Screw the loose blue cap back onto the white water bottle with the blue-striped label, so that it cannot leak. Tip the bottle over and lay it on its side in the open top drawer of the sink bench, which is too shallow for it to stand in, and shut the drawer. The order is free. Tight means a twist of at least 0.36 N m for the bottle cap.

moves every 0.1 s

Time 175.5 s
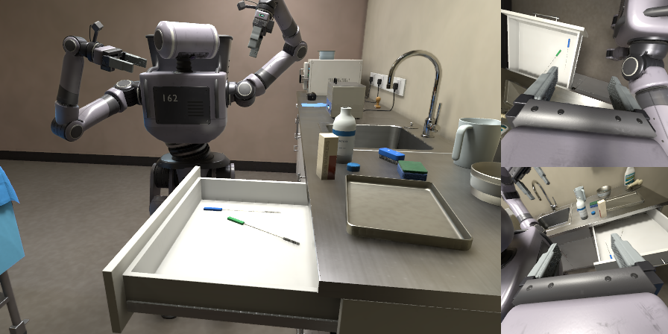C519 R410509529596528491488512402094e336563538 L502498563470592476505527596094e550493622

L500500500500500500463
L505503493499495501500
L513508483497486502500
L523514470495477504500
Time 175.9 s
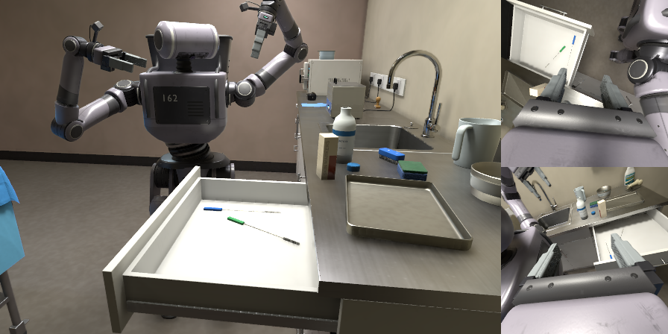C519 R410509529596528491488512402094e336563538 L505500559471591471495529596065e551495622

L532520460493469505500
L536522455492465505500
L538522454492463506500
L539523454492463506500e496498506
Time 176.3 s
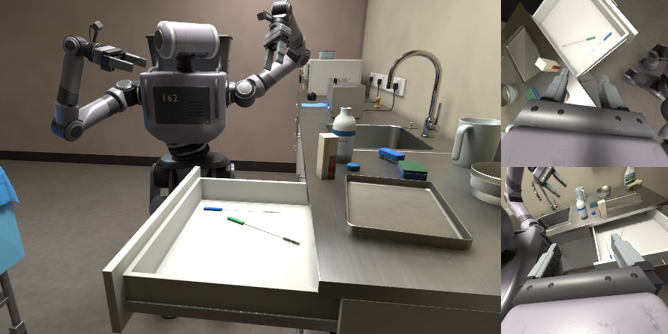C519 R410509529596528491488512402094e336563538 L520509540484585450447535577057e554500624

L539523455491463505500
L539522457491463505500
L539523459491462506500e493486489
L539524463491462506500e500490480
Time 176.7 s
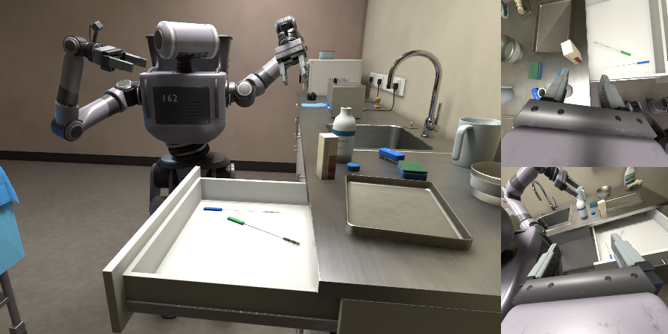C519 R410509529596528491487512402094e336563538 L539521519512577437409535524057e551494623

L537524467492463505500e499488475
L536525472492463505500e498488470
L535526475491462505500e502494466
L534527479491462506500e499492464
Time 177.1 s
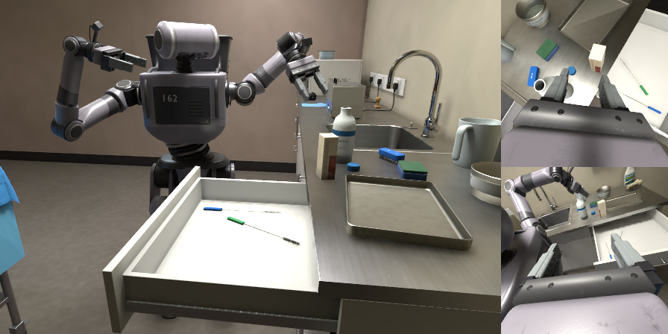C519 R410509529596528491487512402094e336563538 L555532507540572444409526468057e552491610

L533528483491463506500e498494462
L532528487491463505500e499499459
L531529489491463505500e497500458
L529529491491464506500e499506458
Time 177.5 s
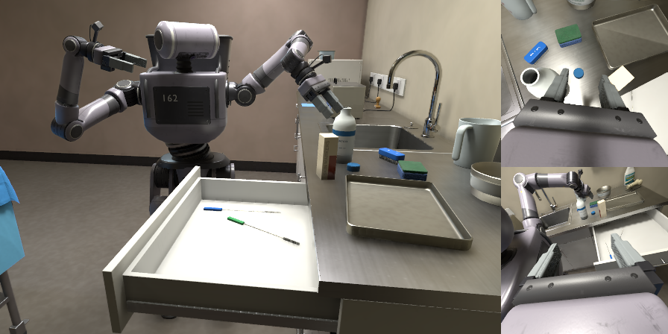C519 R410509529596528491487512402094e336563538 L569545501561571464440512421057e550489592

L527529492492464506500e500512459
L523525494493470505500e498511465
L516518495495478503500e496507475
L509510498497487502500
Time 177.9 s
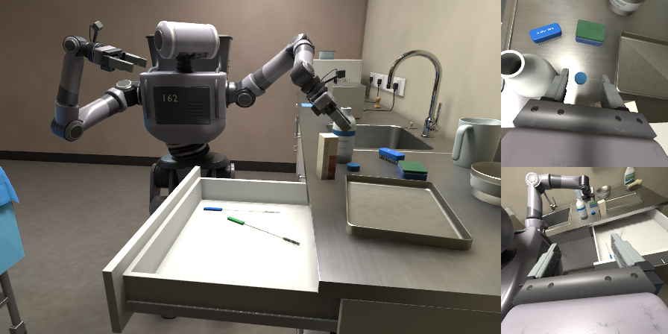C519 R410509529596528491487512402094e336563538 L578555499567573484476501403057e550494577

hold
hold
L500499500
hold
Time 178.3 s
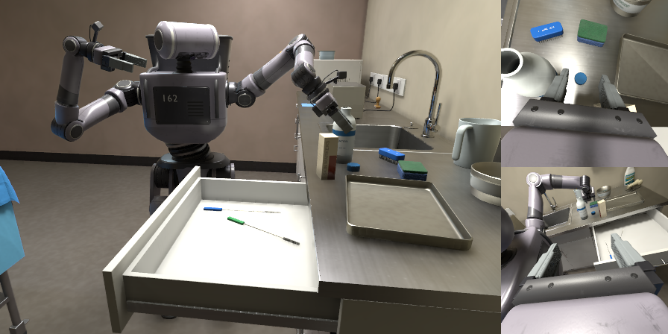C519 R410509529596528491488512402094e336563538 L579555499567573485478500402057e549494575

L501503499
L502512499
L504521499500501500500
L506527498
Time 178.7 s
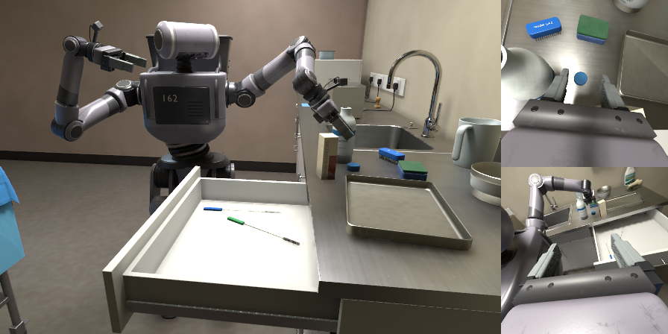C519 R410509529596528491488512402094e336563538 L580562498566573485477500403057e550496574

L506530498499501500500
L506531498499502500500
L506530498500502500500
L507527498
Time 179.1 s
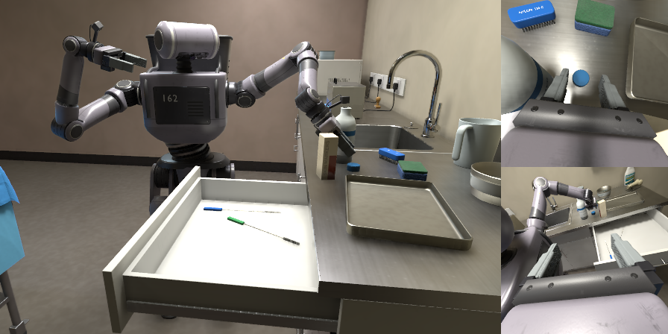C519 R410509529596528491488512402094e336563538 L583575497566573483475500403057e552501571

L507522497500501500500
L507519497
L508517498500500500494
L509515498
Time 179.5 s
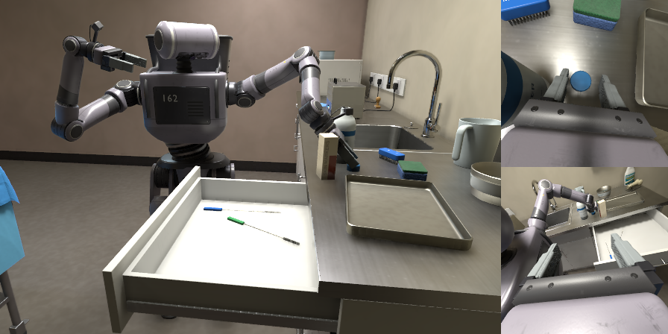C519 R410509529596528491488512402094e336563538 L586583496566573483475500403057e553505567

L507512498
L504506499
L501502499500501500497
hold
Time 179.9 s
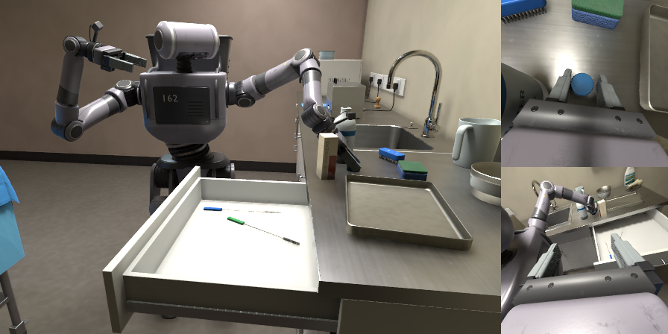C519 R410509529596528491488512402094e336563538 L588586496566573483474500403048e553507566

L500500500500500500494
hold
L500500500500500500494
hold
hold
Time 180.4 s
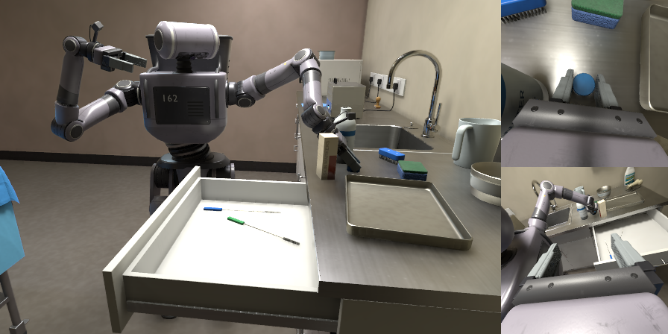C519 R410509529596528491488512402094e336563538 L588586496566573483474500403041e554507566

hold
L496487502500500500504
L492473503
L489464503
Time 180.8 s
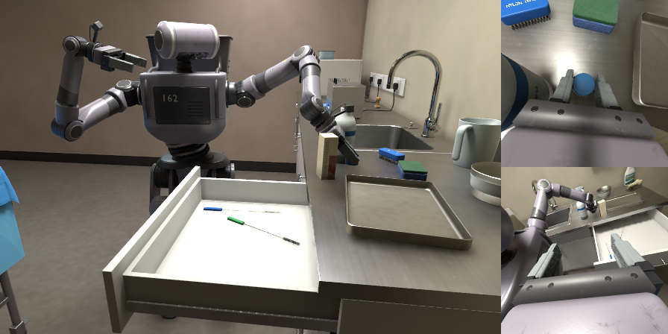C519 R410509529596528491488512402094e336563538 L586581496566573482474500403041e553504568

L488461503
L489460504500502500500
L491459505500506500500
L492454507500513500500
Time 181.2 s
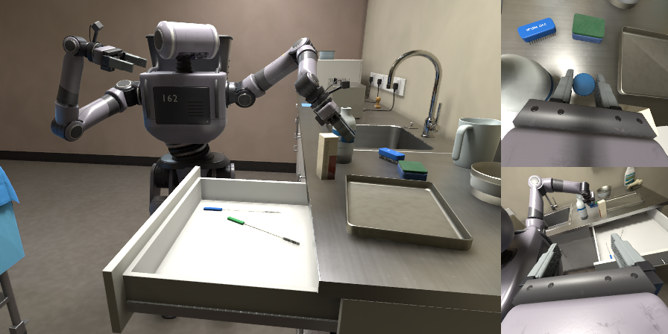C519 R410509529596528491488512402094e336563538 L581560498564573477467500406041e553497577

L492448509501520500500
L495449513501526500500
L497453515500531500500
L499466520501530501500e511515552
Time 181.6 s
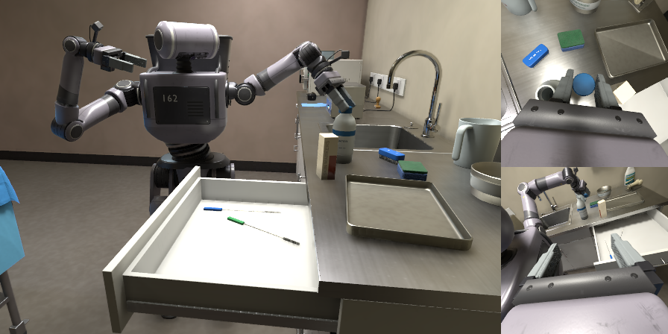C519 R410509529596528491488512402094e336563538 L579540503552573456436500423041e558499599

L500476525501528500500e502508549
L501486530500527499500e496508550
L503496536500526500500e493511550
L505502539501525500500e492515546
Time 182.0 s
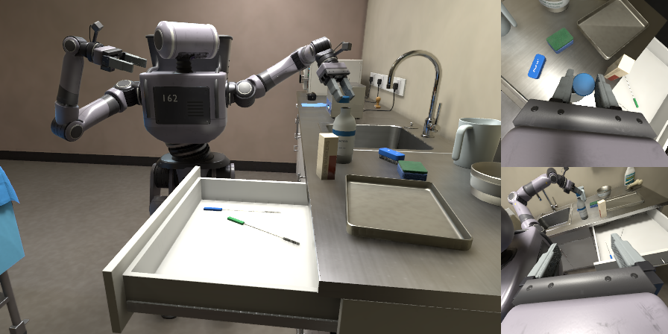C519 R410509529596528491488512402094e336563538 L579534519527573437408500461041e558503622

L505504533501521500500e495518535
L503504524501515500500
L501503512501508500500
hold
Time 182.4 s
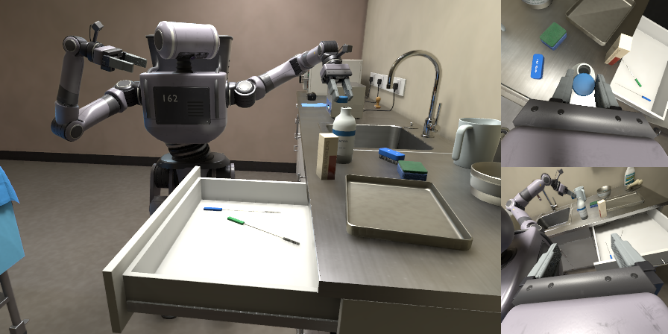C519 R410509529596528491488512402094e336563538 L580535527514573433402500479041e556510633

L500500500
hold
L501500498498500499500
L502503491491500498500
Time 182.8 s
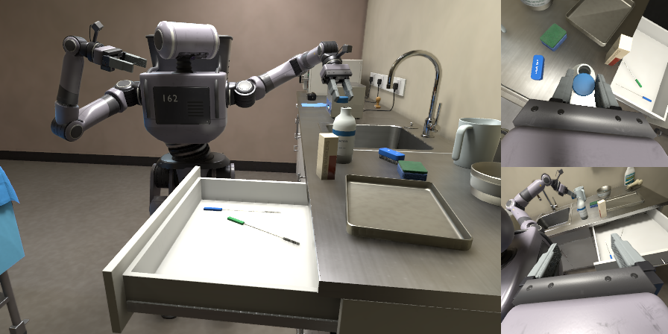C519 R410509529596528491488512402094e336563538 L581535526515571431402500479041e556511633

L503505485485500497500
L504506484484500496500
L503506487486500497500
L501503491492500498500
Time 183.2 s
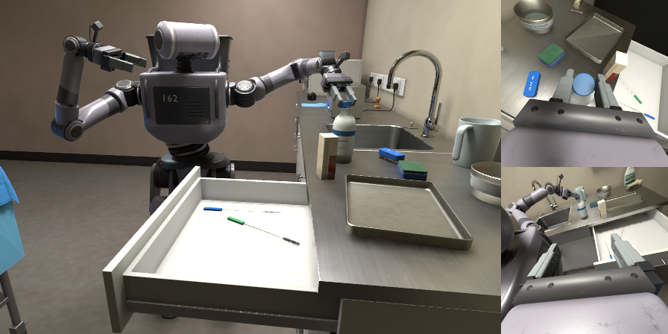C519 R410509529596528491488512402094e336563538 L582538520518553417402500479041e557515636

L501501494499500500500
L501503496508500502500
L501504497515500503500
L500505498516500504500
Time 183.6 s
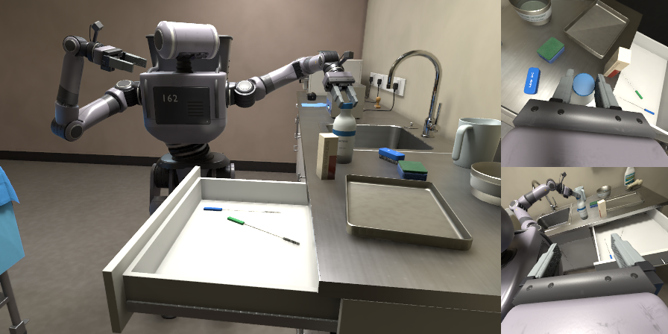C519 R410509529596528491488512402094e336563538 L582539518516563424402500479041e559514630

L500505499514500503500
L500504500508500501500
L500503500
hold
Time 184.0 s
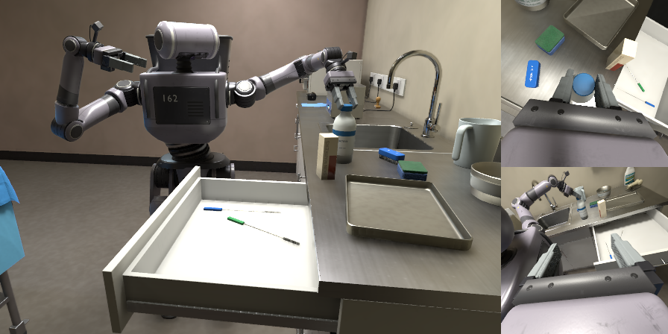C519 R410509529596528491488512402094e336563538 L582541518515573433402500479041e561512625

hold
L500501500
L500503500
L500504500500501500500
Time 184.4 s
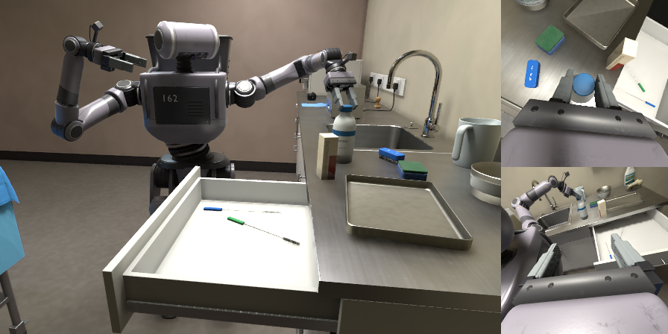C519 R410509529596528491488512402094e336563538 L582541518515573433402500479041e561512625

L499503500500510500500
L498502500501520501500
L498503500501525501500
L497503500501524500540
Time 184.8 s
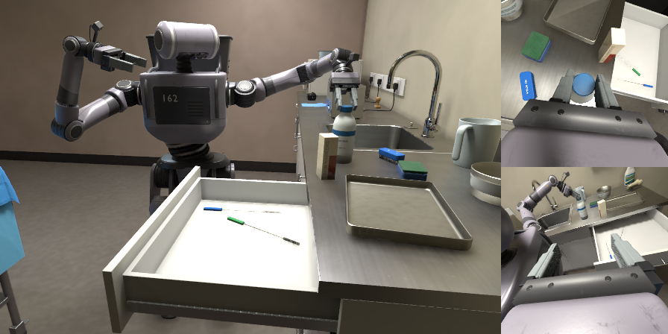C519 R410509529596528491488512402094e336563538 L581541518494572431400500509041e564519624

L498503500501514500540
L499502499501505500540
L499502499501501500540
L500502499501500500540
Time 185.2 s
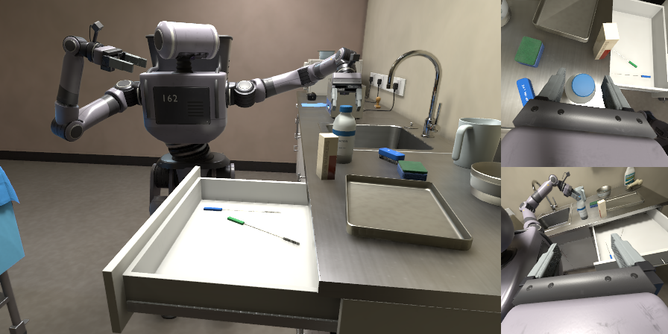C519 R410509529596528491488512402094e336563538 L581542518488573432402500518081e565522621

L500501500500499500526
hold
L500500500500500500500
L501500500
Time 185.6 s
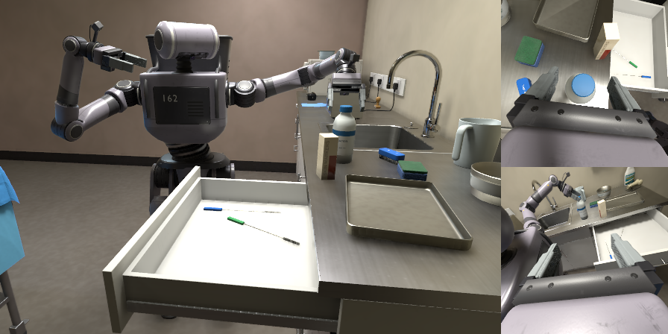C519 R410509529596528491488512402094e336563538 L581542518488573432401500517094e565522622

hold
hold
hold
L500509500496500501500
L500520501491500502500
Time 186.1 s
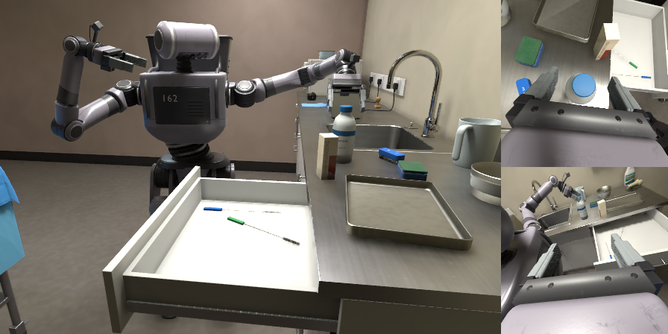C519 R410509529596528491488512402094e336563538 L581544518488571431401500517094e565522623

L500531501486500502500
L500539501482500503500
L500541500481500503500
L500539498483500503493
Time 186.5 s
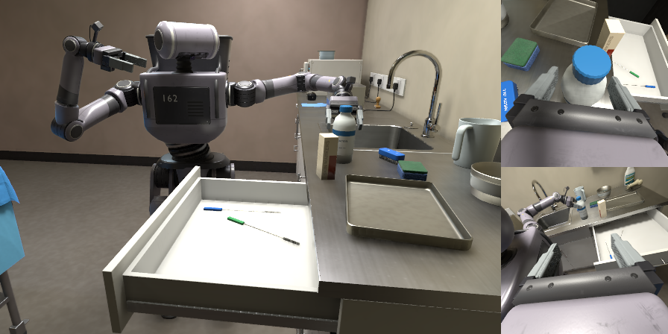C519 R410509529596528491488512402094e336563538 L581557518486554417401500517094e562530632

L499531498487500502500
L499521499491500502500
L500510500
L500504500499500500493
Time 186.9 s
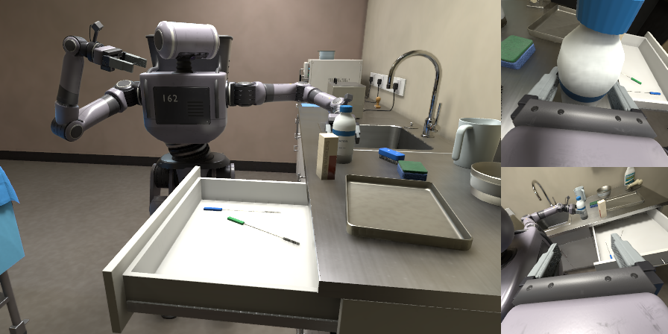C519 R410509529596528491488512402094e336563538 L581568518485537408401500517087e562540635

hold
L500500500501500500493
hold
L500500500500500500493
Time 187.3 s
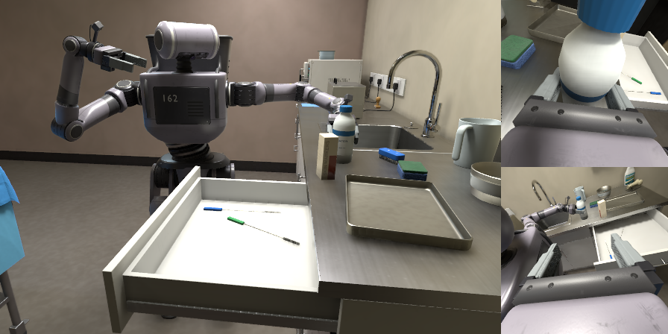C519 R410509529596528491488512402094e336563538 L581569518485537409401500516077e562540635

hold
L500500500500500500493
hold
hold
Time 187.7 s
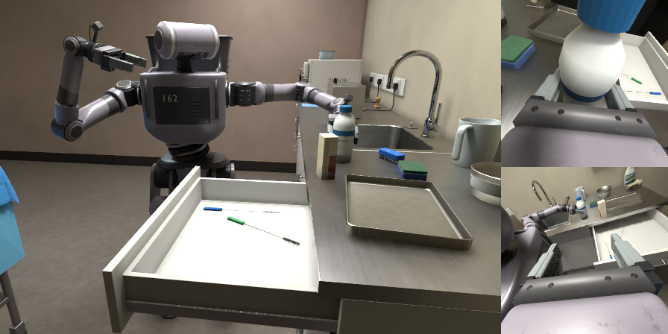C519 R410509529596528491488512402094e336563538 L581569518485537408401500516076e562540635

R508502496494498503466 L498488499
R517505492486496507500 L492477497500502499500
R526507488479492511500 L474477492501509497500
R533508485473489514500 L455483487503517495500
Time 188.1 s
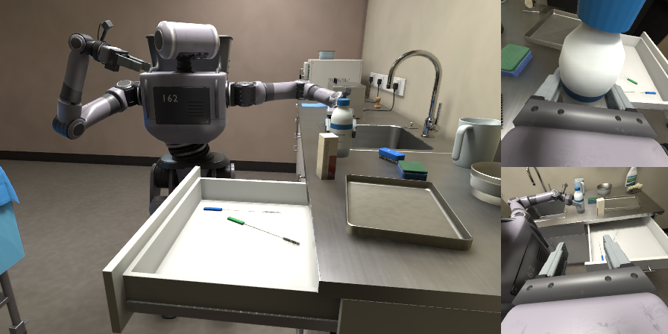C519 R417511526593536492494492400060e341559534 L576562516480539410403502523076e562537634

R538509482468486515500 L447492484505524494500
R539510481466483516500 L444500485505528493500e512502471
R539510481466481517500 L443504486505528492500e512505465
R540510481466479516500 L443504486505528492500
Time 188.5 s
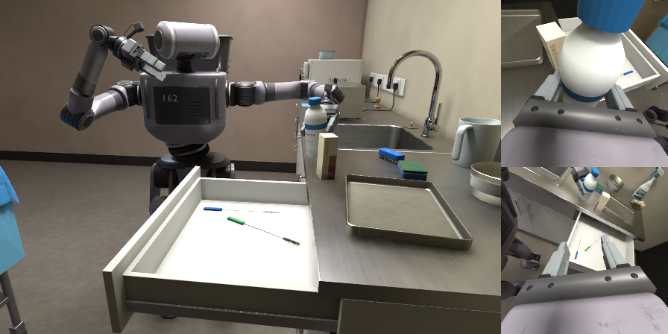C519 R435516517584554492526447419060e353549528 L551561509452550428420509559076e567537621

R540511482467477516500 L444504486505529492500
R540511482469476517500 L444505487505529492500
R540512482470474517500 L445505487505529492500
R539513482472472516500 L447504487506528492500
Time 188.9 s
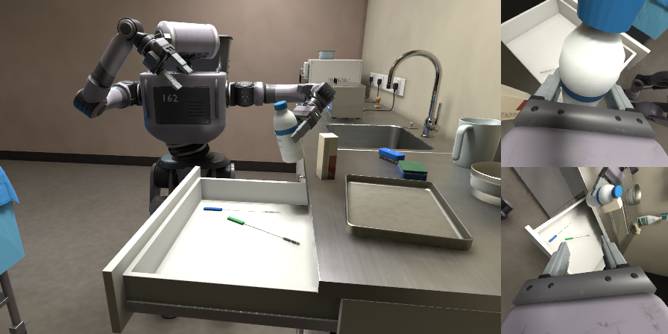C519 R453521509570571491565431467060e368538525 L526564504433562459455511589076e570538598

R539515482473470516500 L446504487506528492500
R538516483475470516500 L448504488505528493500e484501434
R536516485476469515500 L450504489505527493500
R532515488478468514500 L454503489504525493500
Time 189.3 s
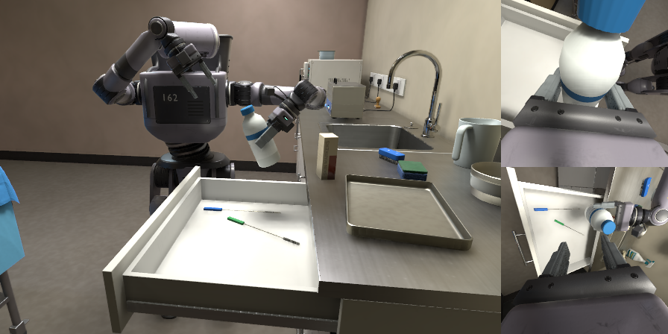C519 R469528502554583491582450527060e385527528 L503566498431572495498505600076e563540569

R524512490482472511500 L463502491503520494500
R515508493487479507500 L476500494502513496500
R508503497493488504500 L488500498501506498500
hold
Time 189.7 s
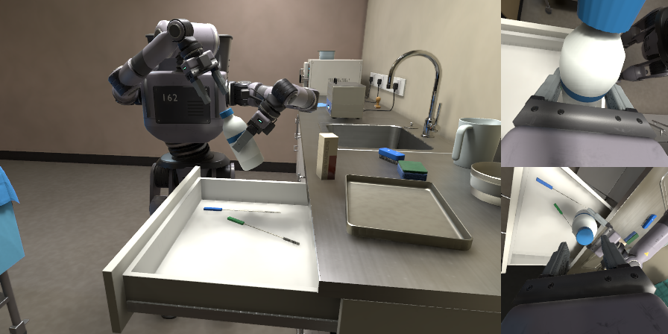C519 R476532499546588490573468560060e396521532 L491568495437577512520501598076e554539554

hold
hold
R504508498500500499494
R509517496
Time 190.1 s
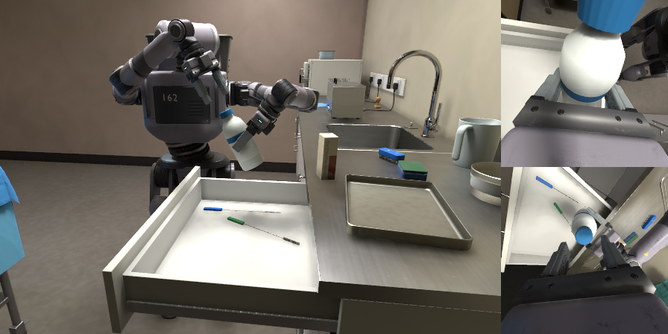C519 R477534498546588490572469562060e396522532 L491568495437577512520501598076e554539554

R512522495
R512523495500500499500e503506500
R511519497e501501501 Le499496499
R508514498e501500501
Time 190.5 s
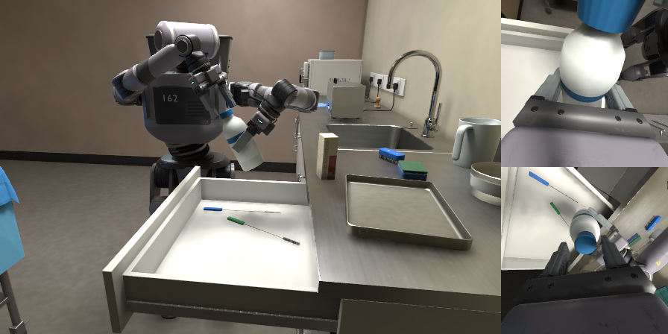C519 R482542496547588490572468562060e398525532 L491568496437577512520500598076e554539554

R504507500e500499500
L500499500501501500500
R500500500501500500494
R500500500 L500499500500500500500
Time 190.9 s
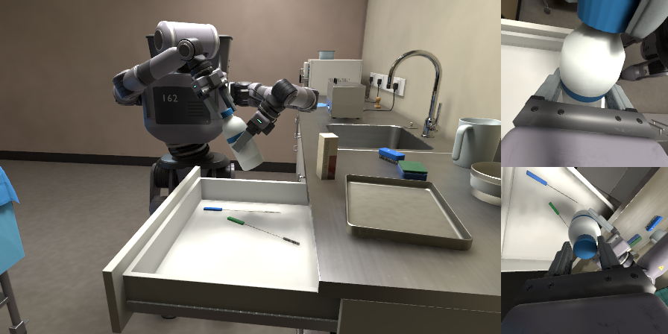C519 R483545496547588491572468562048e398524532 L491568495437577513521500598076e554539553

R500500501500500500494
hold
R499500500500500500494
hold
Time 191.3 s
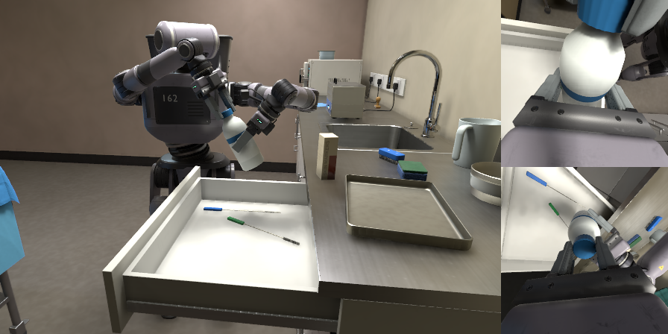C519 R483545496547588491572468562041e398525532 L491568495437577513520500598076e554539553

hold
hold
R500500500500500500494
hold
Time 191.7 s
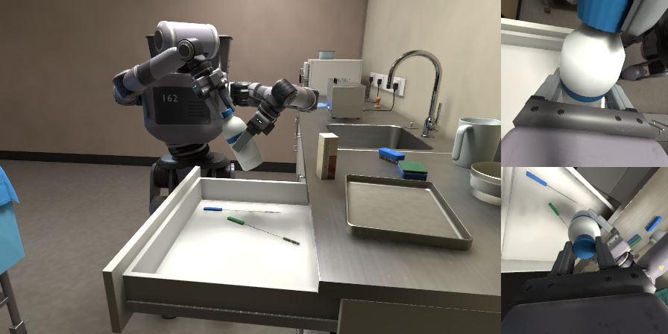C519 R483545496547588491572468562041e398525532 L491568495438577513520500598076e554539553

hold
R500500500511520498500
R500500501522540497500
R500500501526547496500e498494500
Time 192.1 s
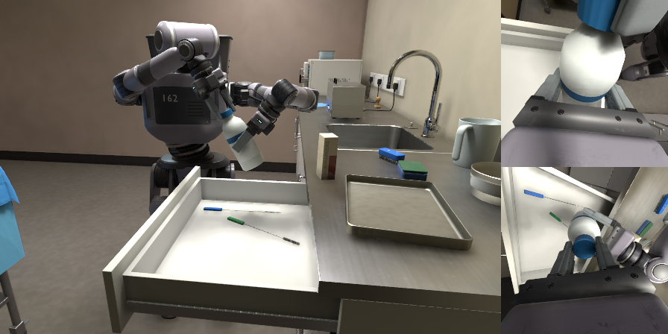C519 R483545496547588491585458531041e398524532 L491568495437577513520500598076e554539553

R500500501526547496500
R500500500526546496500
R500500500527547496500
R500500501527547495500
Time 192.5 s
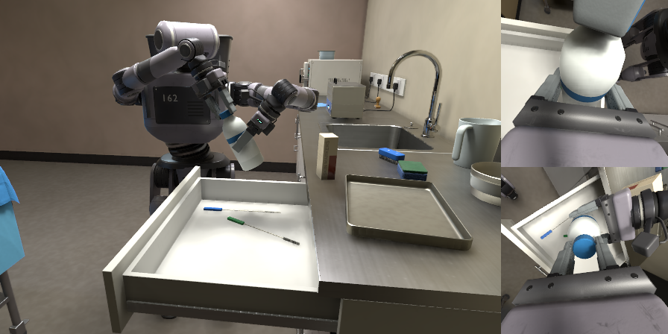C519 R484545496547588490575455451041e398523532 L491568495437577513520499598076e554539553

R500500501526547495500 L500498500498501500500
R500500501527547495500
R500500501527546495500
R500501500527547495500 L500499500
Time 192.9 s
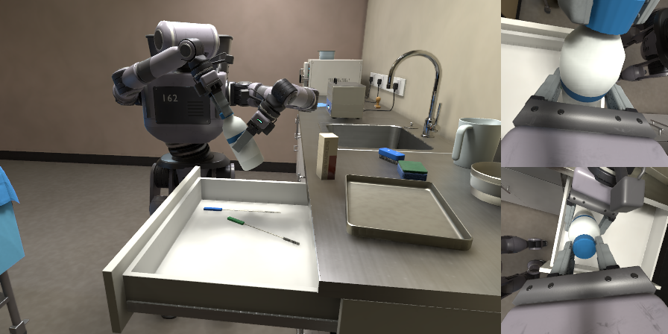C519 R484545496547588489516480403041e397522532 L491568495438577513520499598076e554539553

R500501500528547495500
R501500501528547495500 L500499500498501501500
R501500501527546495500
R500500501527546494500
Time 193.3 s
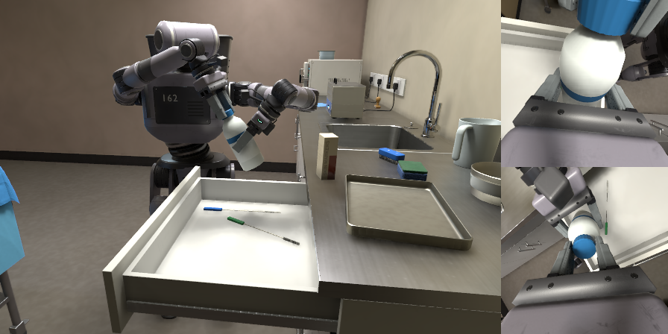C519 R484545496546588489446518418041e398521533 L491568495437577513520499598076e554539553

R500500501527546494500
R500500500527546494500
R501500501527546494500e501504499
R501500500527547494500
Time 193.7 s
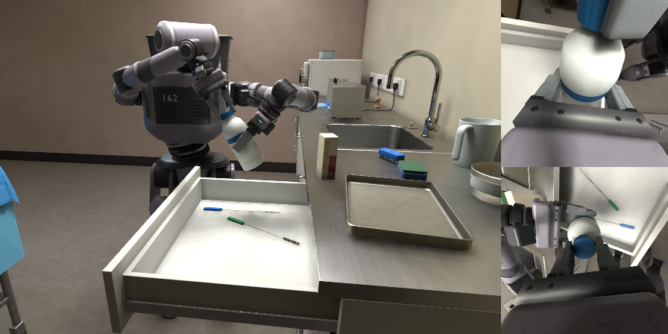C519 R484546496546588490411544486041e398522533 L491568495437577513520500598076e554539554

R500500500526545494500
R500500500521537495500 L499498501
R500500500515527496500
R501500500511519497500
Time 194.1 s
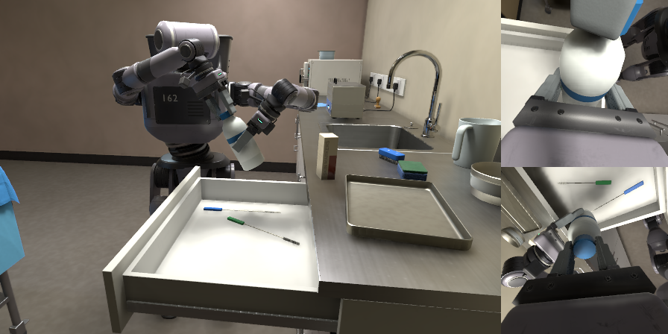C519 R484546496546588490423545545041e397522532 L491568495437577513520500598076e554539554

R501500500508513498500
R500500498505510499500
R500500498503506499500
hold
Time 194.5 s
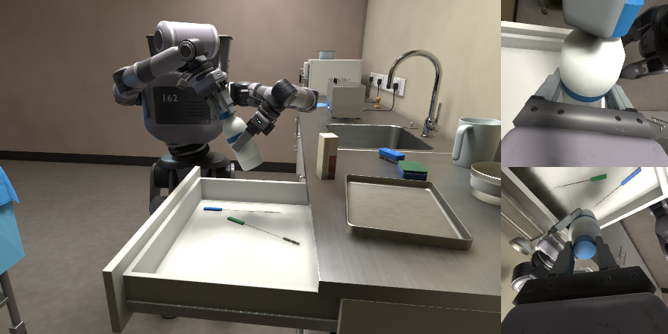C519 R484546496546588491431542558041e398522533 L491568496438577515523499597076e553539553

hold
R500501498501504499516
hold
hold
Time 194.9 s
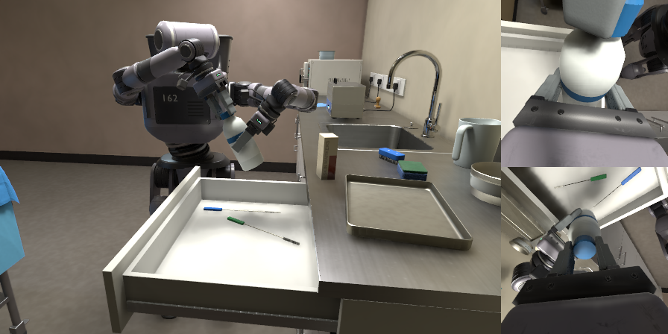C519 R484546496547588491431542558041e398522533 L491568496438577515524500597076e553539553

R500500498
hold
L501499500
R499498501
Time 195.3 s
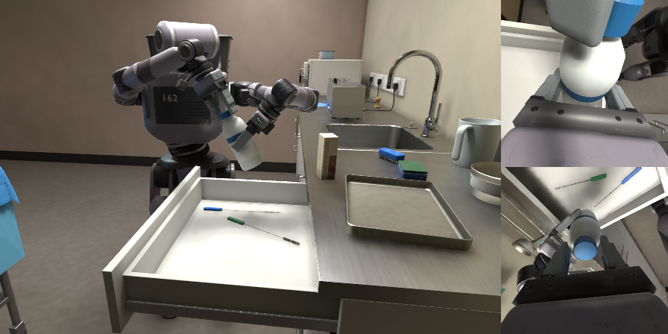C519 R484546496547588491433542561057e397522532 L491568495437577512521502598076e554539554

R493488501 L501499500501500500500
R484476503500500499537 L500500499501500499500
R469472507499500497500 L500504493498503495500
R456474510498500494500 L500510486494506490500
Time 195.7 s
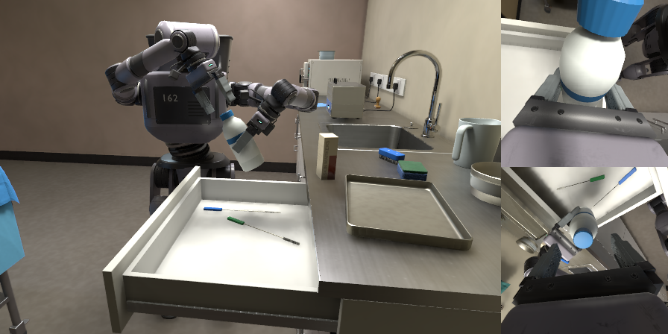C519 R479539497548587490434543561094e389519531 L491568495438578513521501598076e553539552

R446481511498500492500 L499517477491510484500
R443489513499500490500 L500522470488513480500e475490476
R442492514498500490500 L501524466487514478500
R441492514498500490500 L501524464486515476500
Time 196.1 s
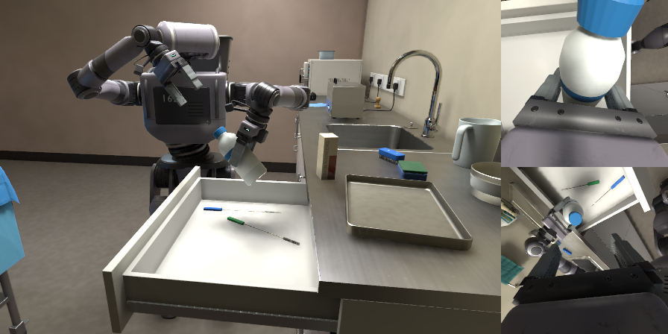C519 R456531502559579488441554560094e359525528 L491577484462592508538508592076e542536542

R443492514498499490500e440524512 L500522464486515476500
R445492514498499490500e444525517 L501523462485515476500
R456494511499499492500e457520517 L501524462485515476500
R471496508499500495500 L501526463486515477500
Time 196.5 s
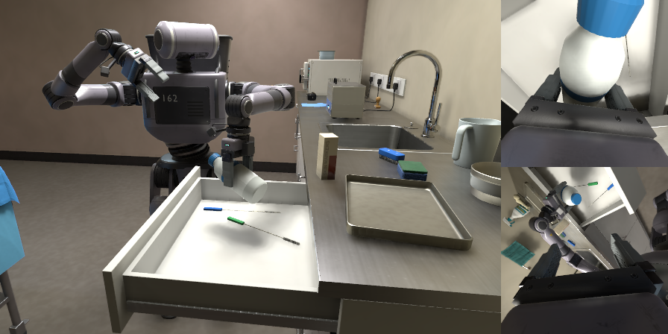C519 R430527508572568485450565558094e335534534 L491590465502599489564507577076e528535533

R485498504 L501535466487513479500
R495500501 L500543472489511482500
L500546483493507489500
L500544494497503496500
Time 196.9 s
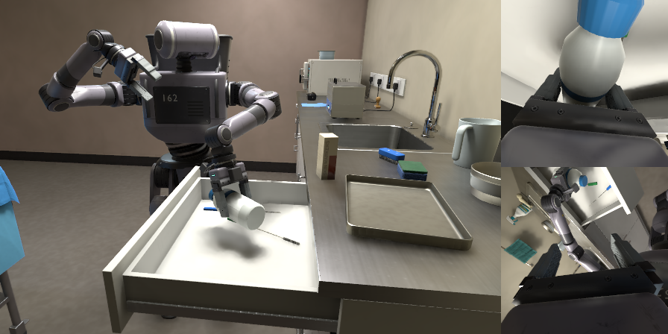C519 R426527509573566485452566557094e332536536 L491605454523594473576500565076e516542529

L500534500
L500522500
L500514500
L500511501
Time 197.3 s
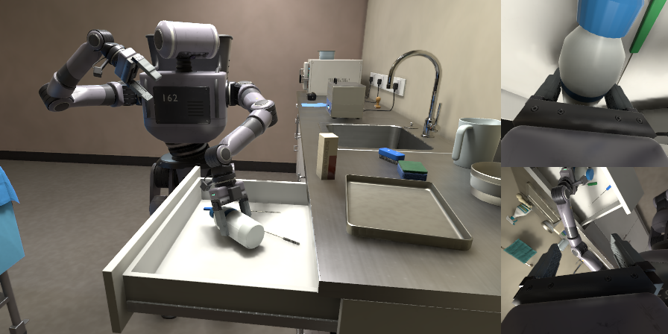C519 R426527509573567485452566557094e332536536 L491620453524593471577500564076e513549528

L501506501
hold
hold
R491494503 L500501501500500500519
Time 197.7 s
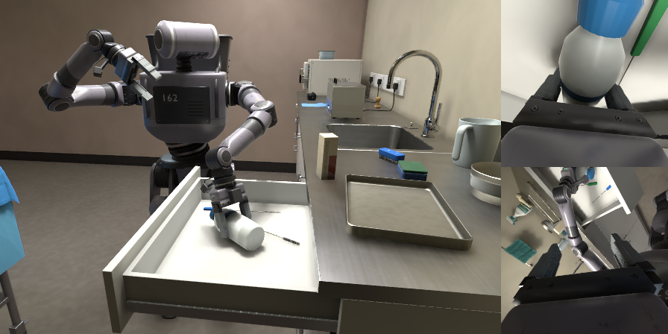C519 R426527509573567485452566557094e332536536 L491621453524593471577501564076e513549529

R481486505 L500499501
R474481507 L499487502
R470478508 L498471503
R469477509 L495452504
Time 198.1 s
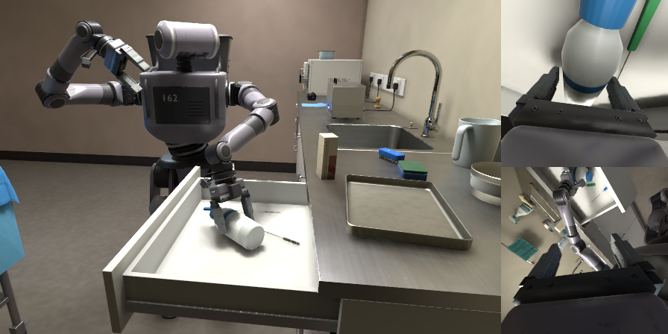C519 R415519512573566485452566557094e326533540 L491615454524593471576501564094e516546529

R471478509 L491447509500500499460
R475482507 L483447514499499498460
R482487505 L473455521497499497460
R491493503 L463472527494500495460
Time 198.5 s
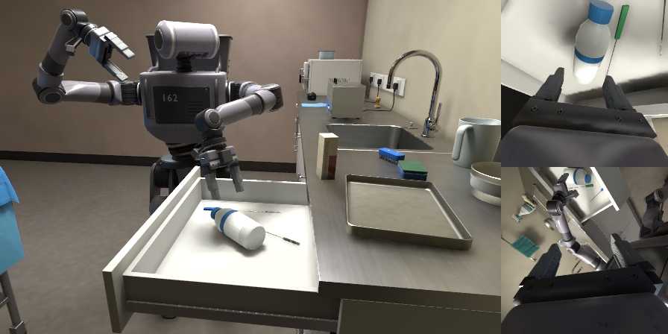C519 R405511515573566485452566558094e322530544 L485595459526592469576500565074e518533529

R498498501 L456487531492500493460
L451495534492500492460
L452497533492500493460
L451497534492500493479
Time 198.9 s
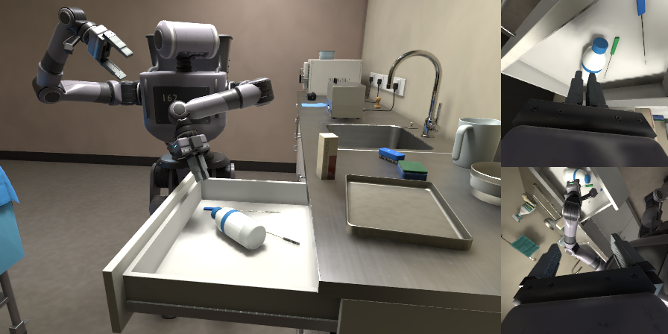C519 R403510515573566485452566558094e322530544 L463589475536583457576500564013e508529527

L451497534492499493500
L452497534492499493500
L452498534492500493500e444493505
L453503533491500493500e441495510
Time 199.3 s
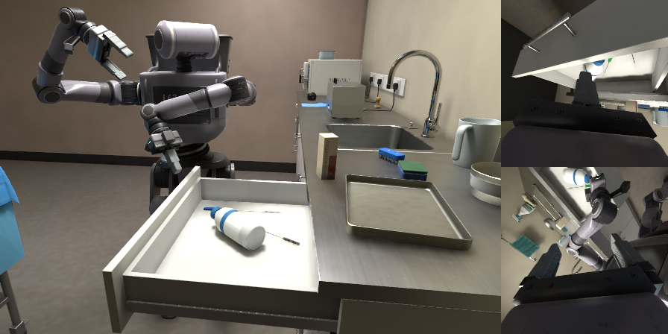C519 R404510515573566485452566558094e322530544 L441587490545572448576500565000e485528527

L458512530492500494500e445508512
L477532520495500496500
L496551509498500498500
Re500500500 L507558501e497538500
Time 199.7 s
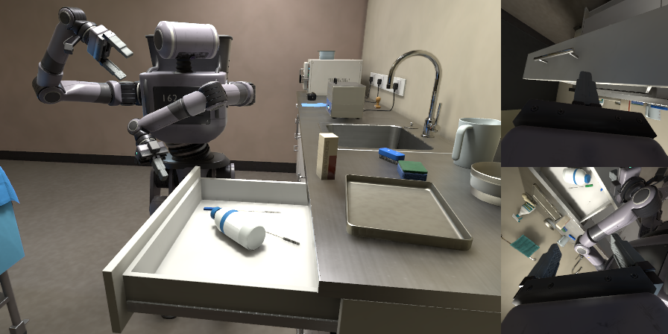C519 R404510515573566485452566558094e322530544 L430601500550564442575500566000e469536531

L510556499e501536500
L513544499e504526500
L514528499e509516498
R500500500 L509514499e505508499
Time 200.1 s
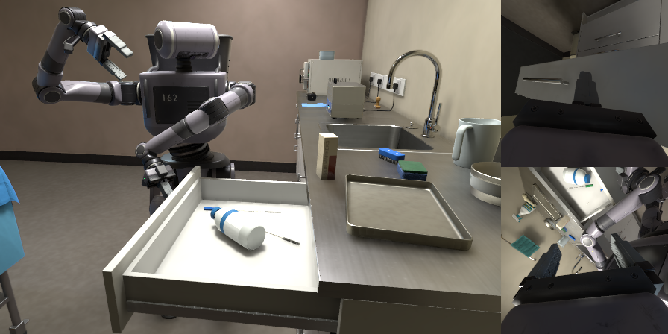C519 R404510515573566485452566558094e322530544 L435619499550564442576500566000e470548531

Le501502500
hold
hold
L510499498
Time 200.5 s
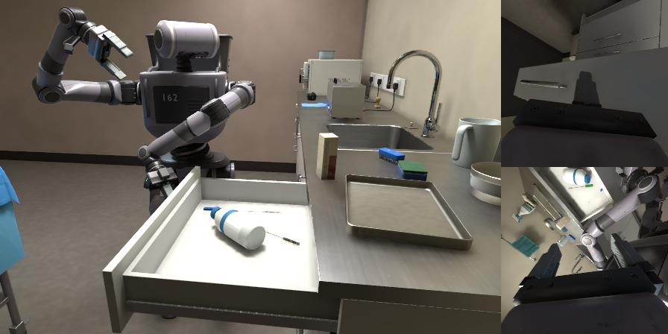C519 R404510515573566485452566558094e321530544 L436621499550565442576500565000e471548531

L520500497
L522500497
L521500498
L527500497
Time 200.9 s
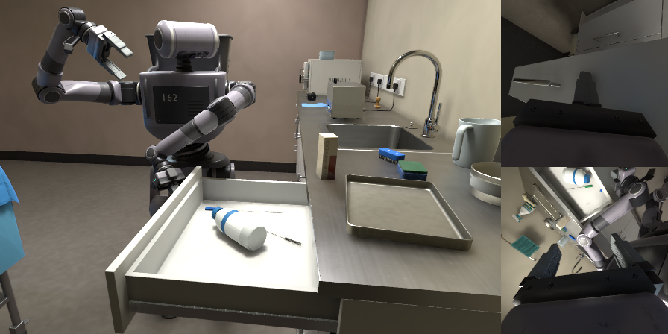C519 R403510515573566485452566558094e321530544 L444621498549565442576500565000e478546528

L533500496
L536500496500499499500
L538500495499498498500
L541500495499496498500
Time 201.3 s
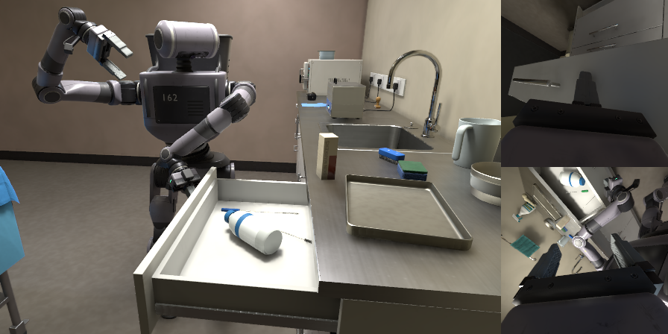C519 R403510515573566485452566558094e321530544 L459621496550564442575500566000e489543526

L544500495498495498500
L546500495498494497500
L546500495499494497500
L546500495499494498500
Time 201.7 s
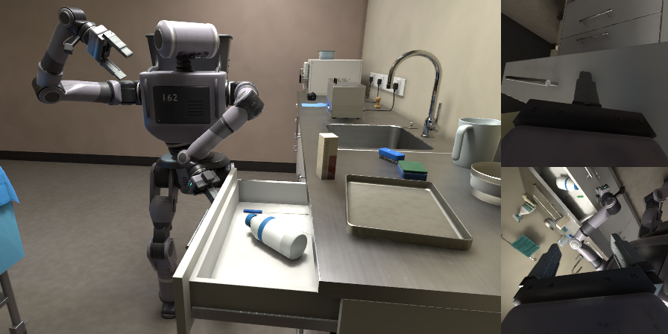C519 R403510515573566485452566558094e321530544 L479621493557561445570499571000e502540526

L546500495498495498500e531498504
L546500495498495497500e536506507
L545500495498494497500e534505508
L546500495498494498500
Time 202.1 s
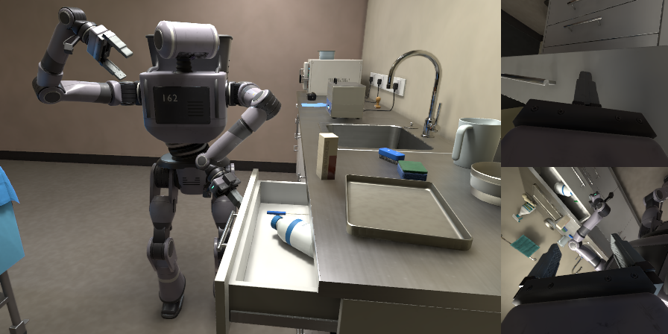C519 R403510515573566485452566558094e322530544 L499621491563557448564499577000e516541529

L545500495498495498500e531502511
L545500495498495497500e532506513
L546500495498494497500
L546500495499494497500e527503514
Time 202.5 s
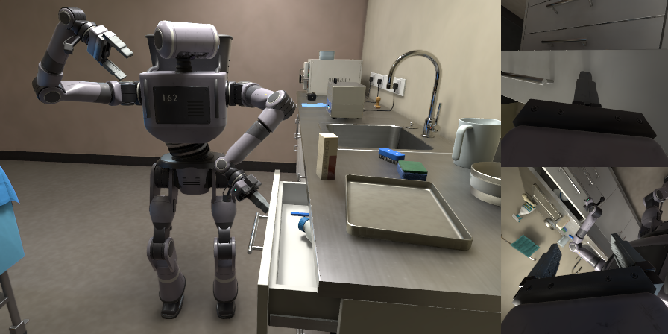C519 R403510515573566485452566558094e322530544 L519621488569554451558500581000e529542534

L545500496499495498500e526505515
L543500496498496498500e522504514
L539500496498496498500e519501513
L533500496e519503514
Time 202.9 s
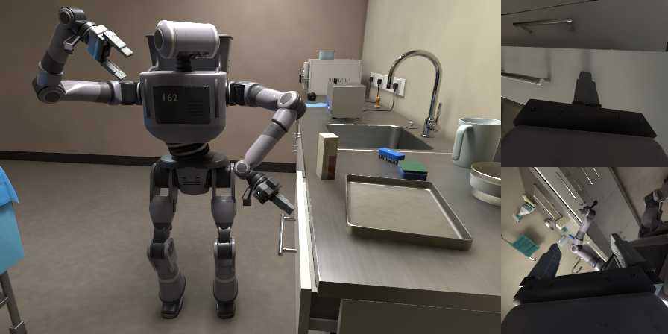C519 R404510515573566485452566557094e322530544 L537622486573550455553500585000e540543540

L529499496e518503514
L524499497e513501511
L518499497
L514500498
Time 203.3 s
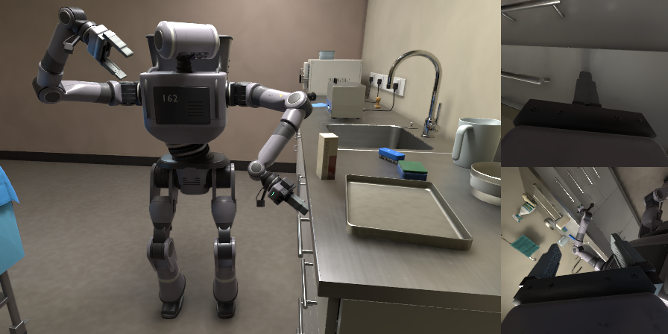C519 R404510515573566485452566557094e322530544 L548621485574550455552500585000e546544545

L513501498
L513500498
L512500499
hold
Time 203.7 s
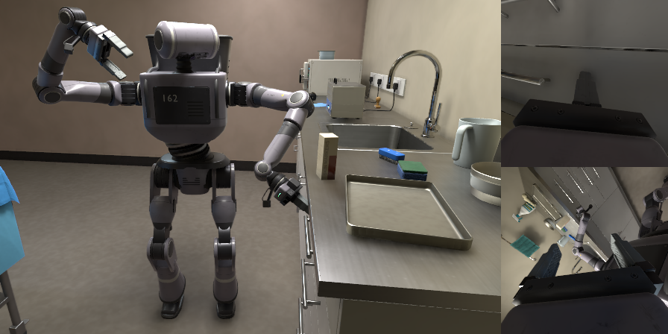C519 R403510515573566485452566558094e322530544 L552621484573551454553500585000e548543547

L507500500500499499500
hold
hold
hold
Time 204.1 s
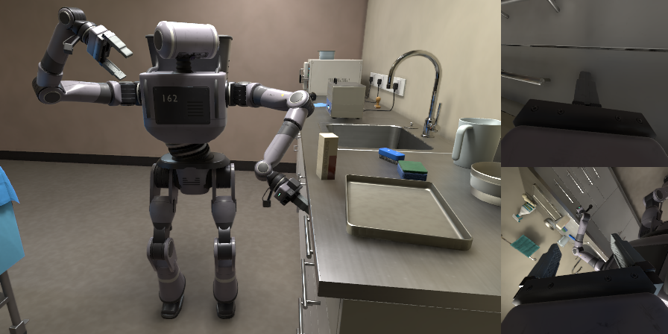C519 R403510515573566485452566558094e322530544 L552621484573551454553500585000e548543547

L495497501
L482492502500499499540
L464484504500500500540
L456476505500499500540
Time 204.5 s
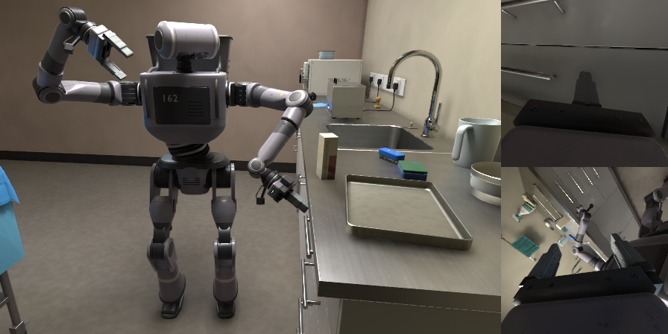C519 R404510515573566485452566558094e322530544 L545618485574550455552500585003e546542545

L455472505500499500540
L459471505500500500540
L469477504500500500540
L479484502500500500521
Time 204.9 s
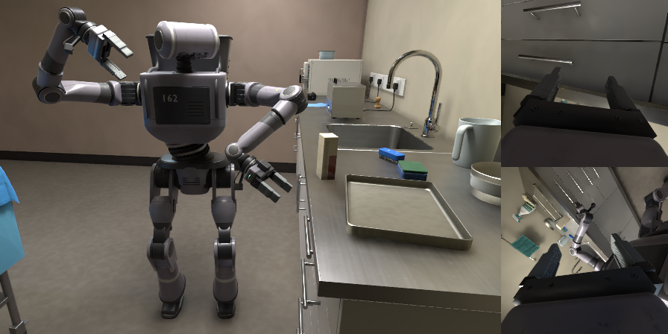C519 R403510515573566485452566558094e322530544 L527606487574550455552500585083e540538540

L490493501
hold
L500500500
hold
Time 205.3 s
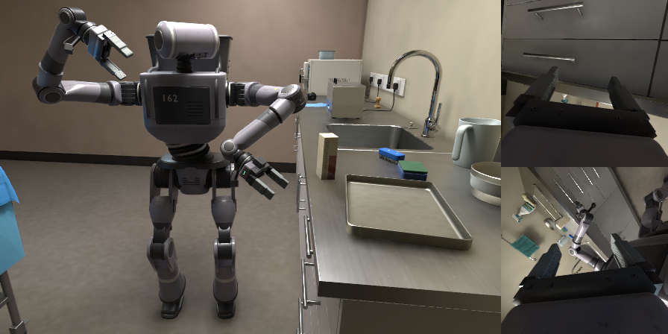C519 R404510515573566485452566558094e322530544 L525604488574550455552500585094e539537539

hold
hold
hold
hold
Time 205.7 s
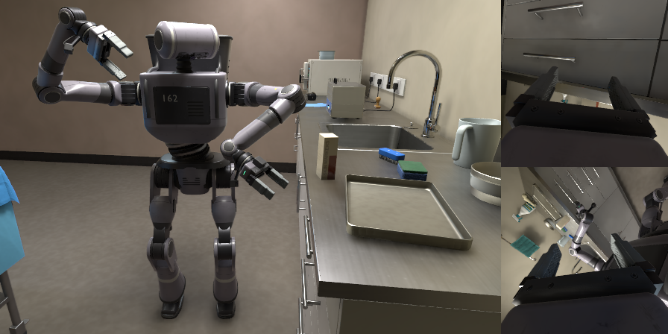C519 R404510515573566485452566558094e322530544 L524604488574550455552500585094e539537539

hold
hold
hold
hold
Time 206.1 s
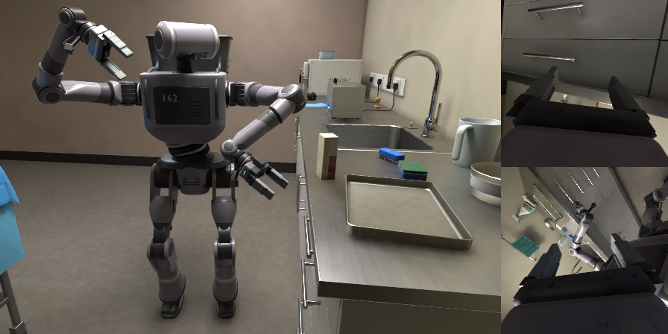C519 R403510515573566485452566558094e322530544 L524604488574550455552500585094e539537539

done
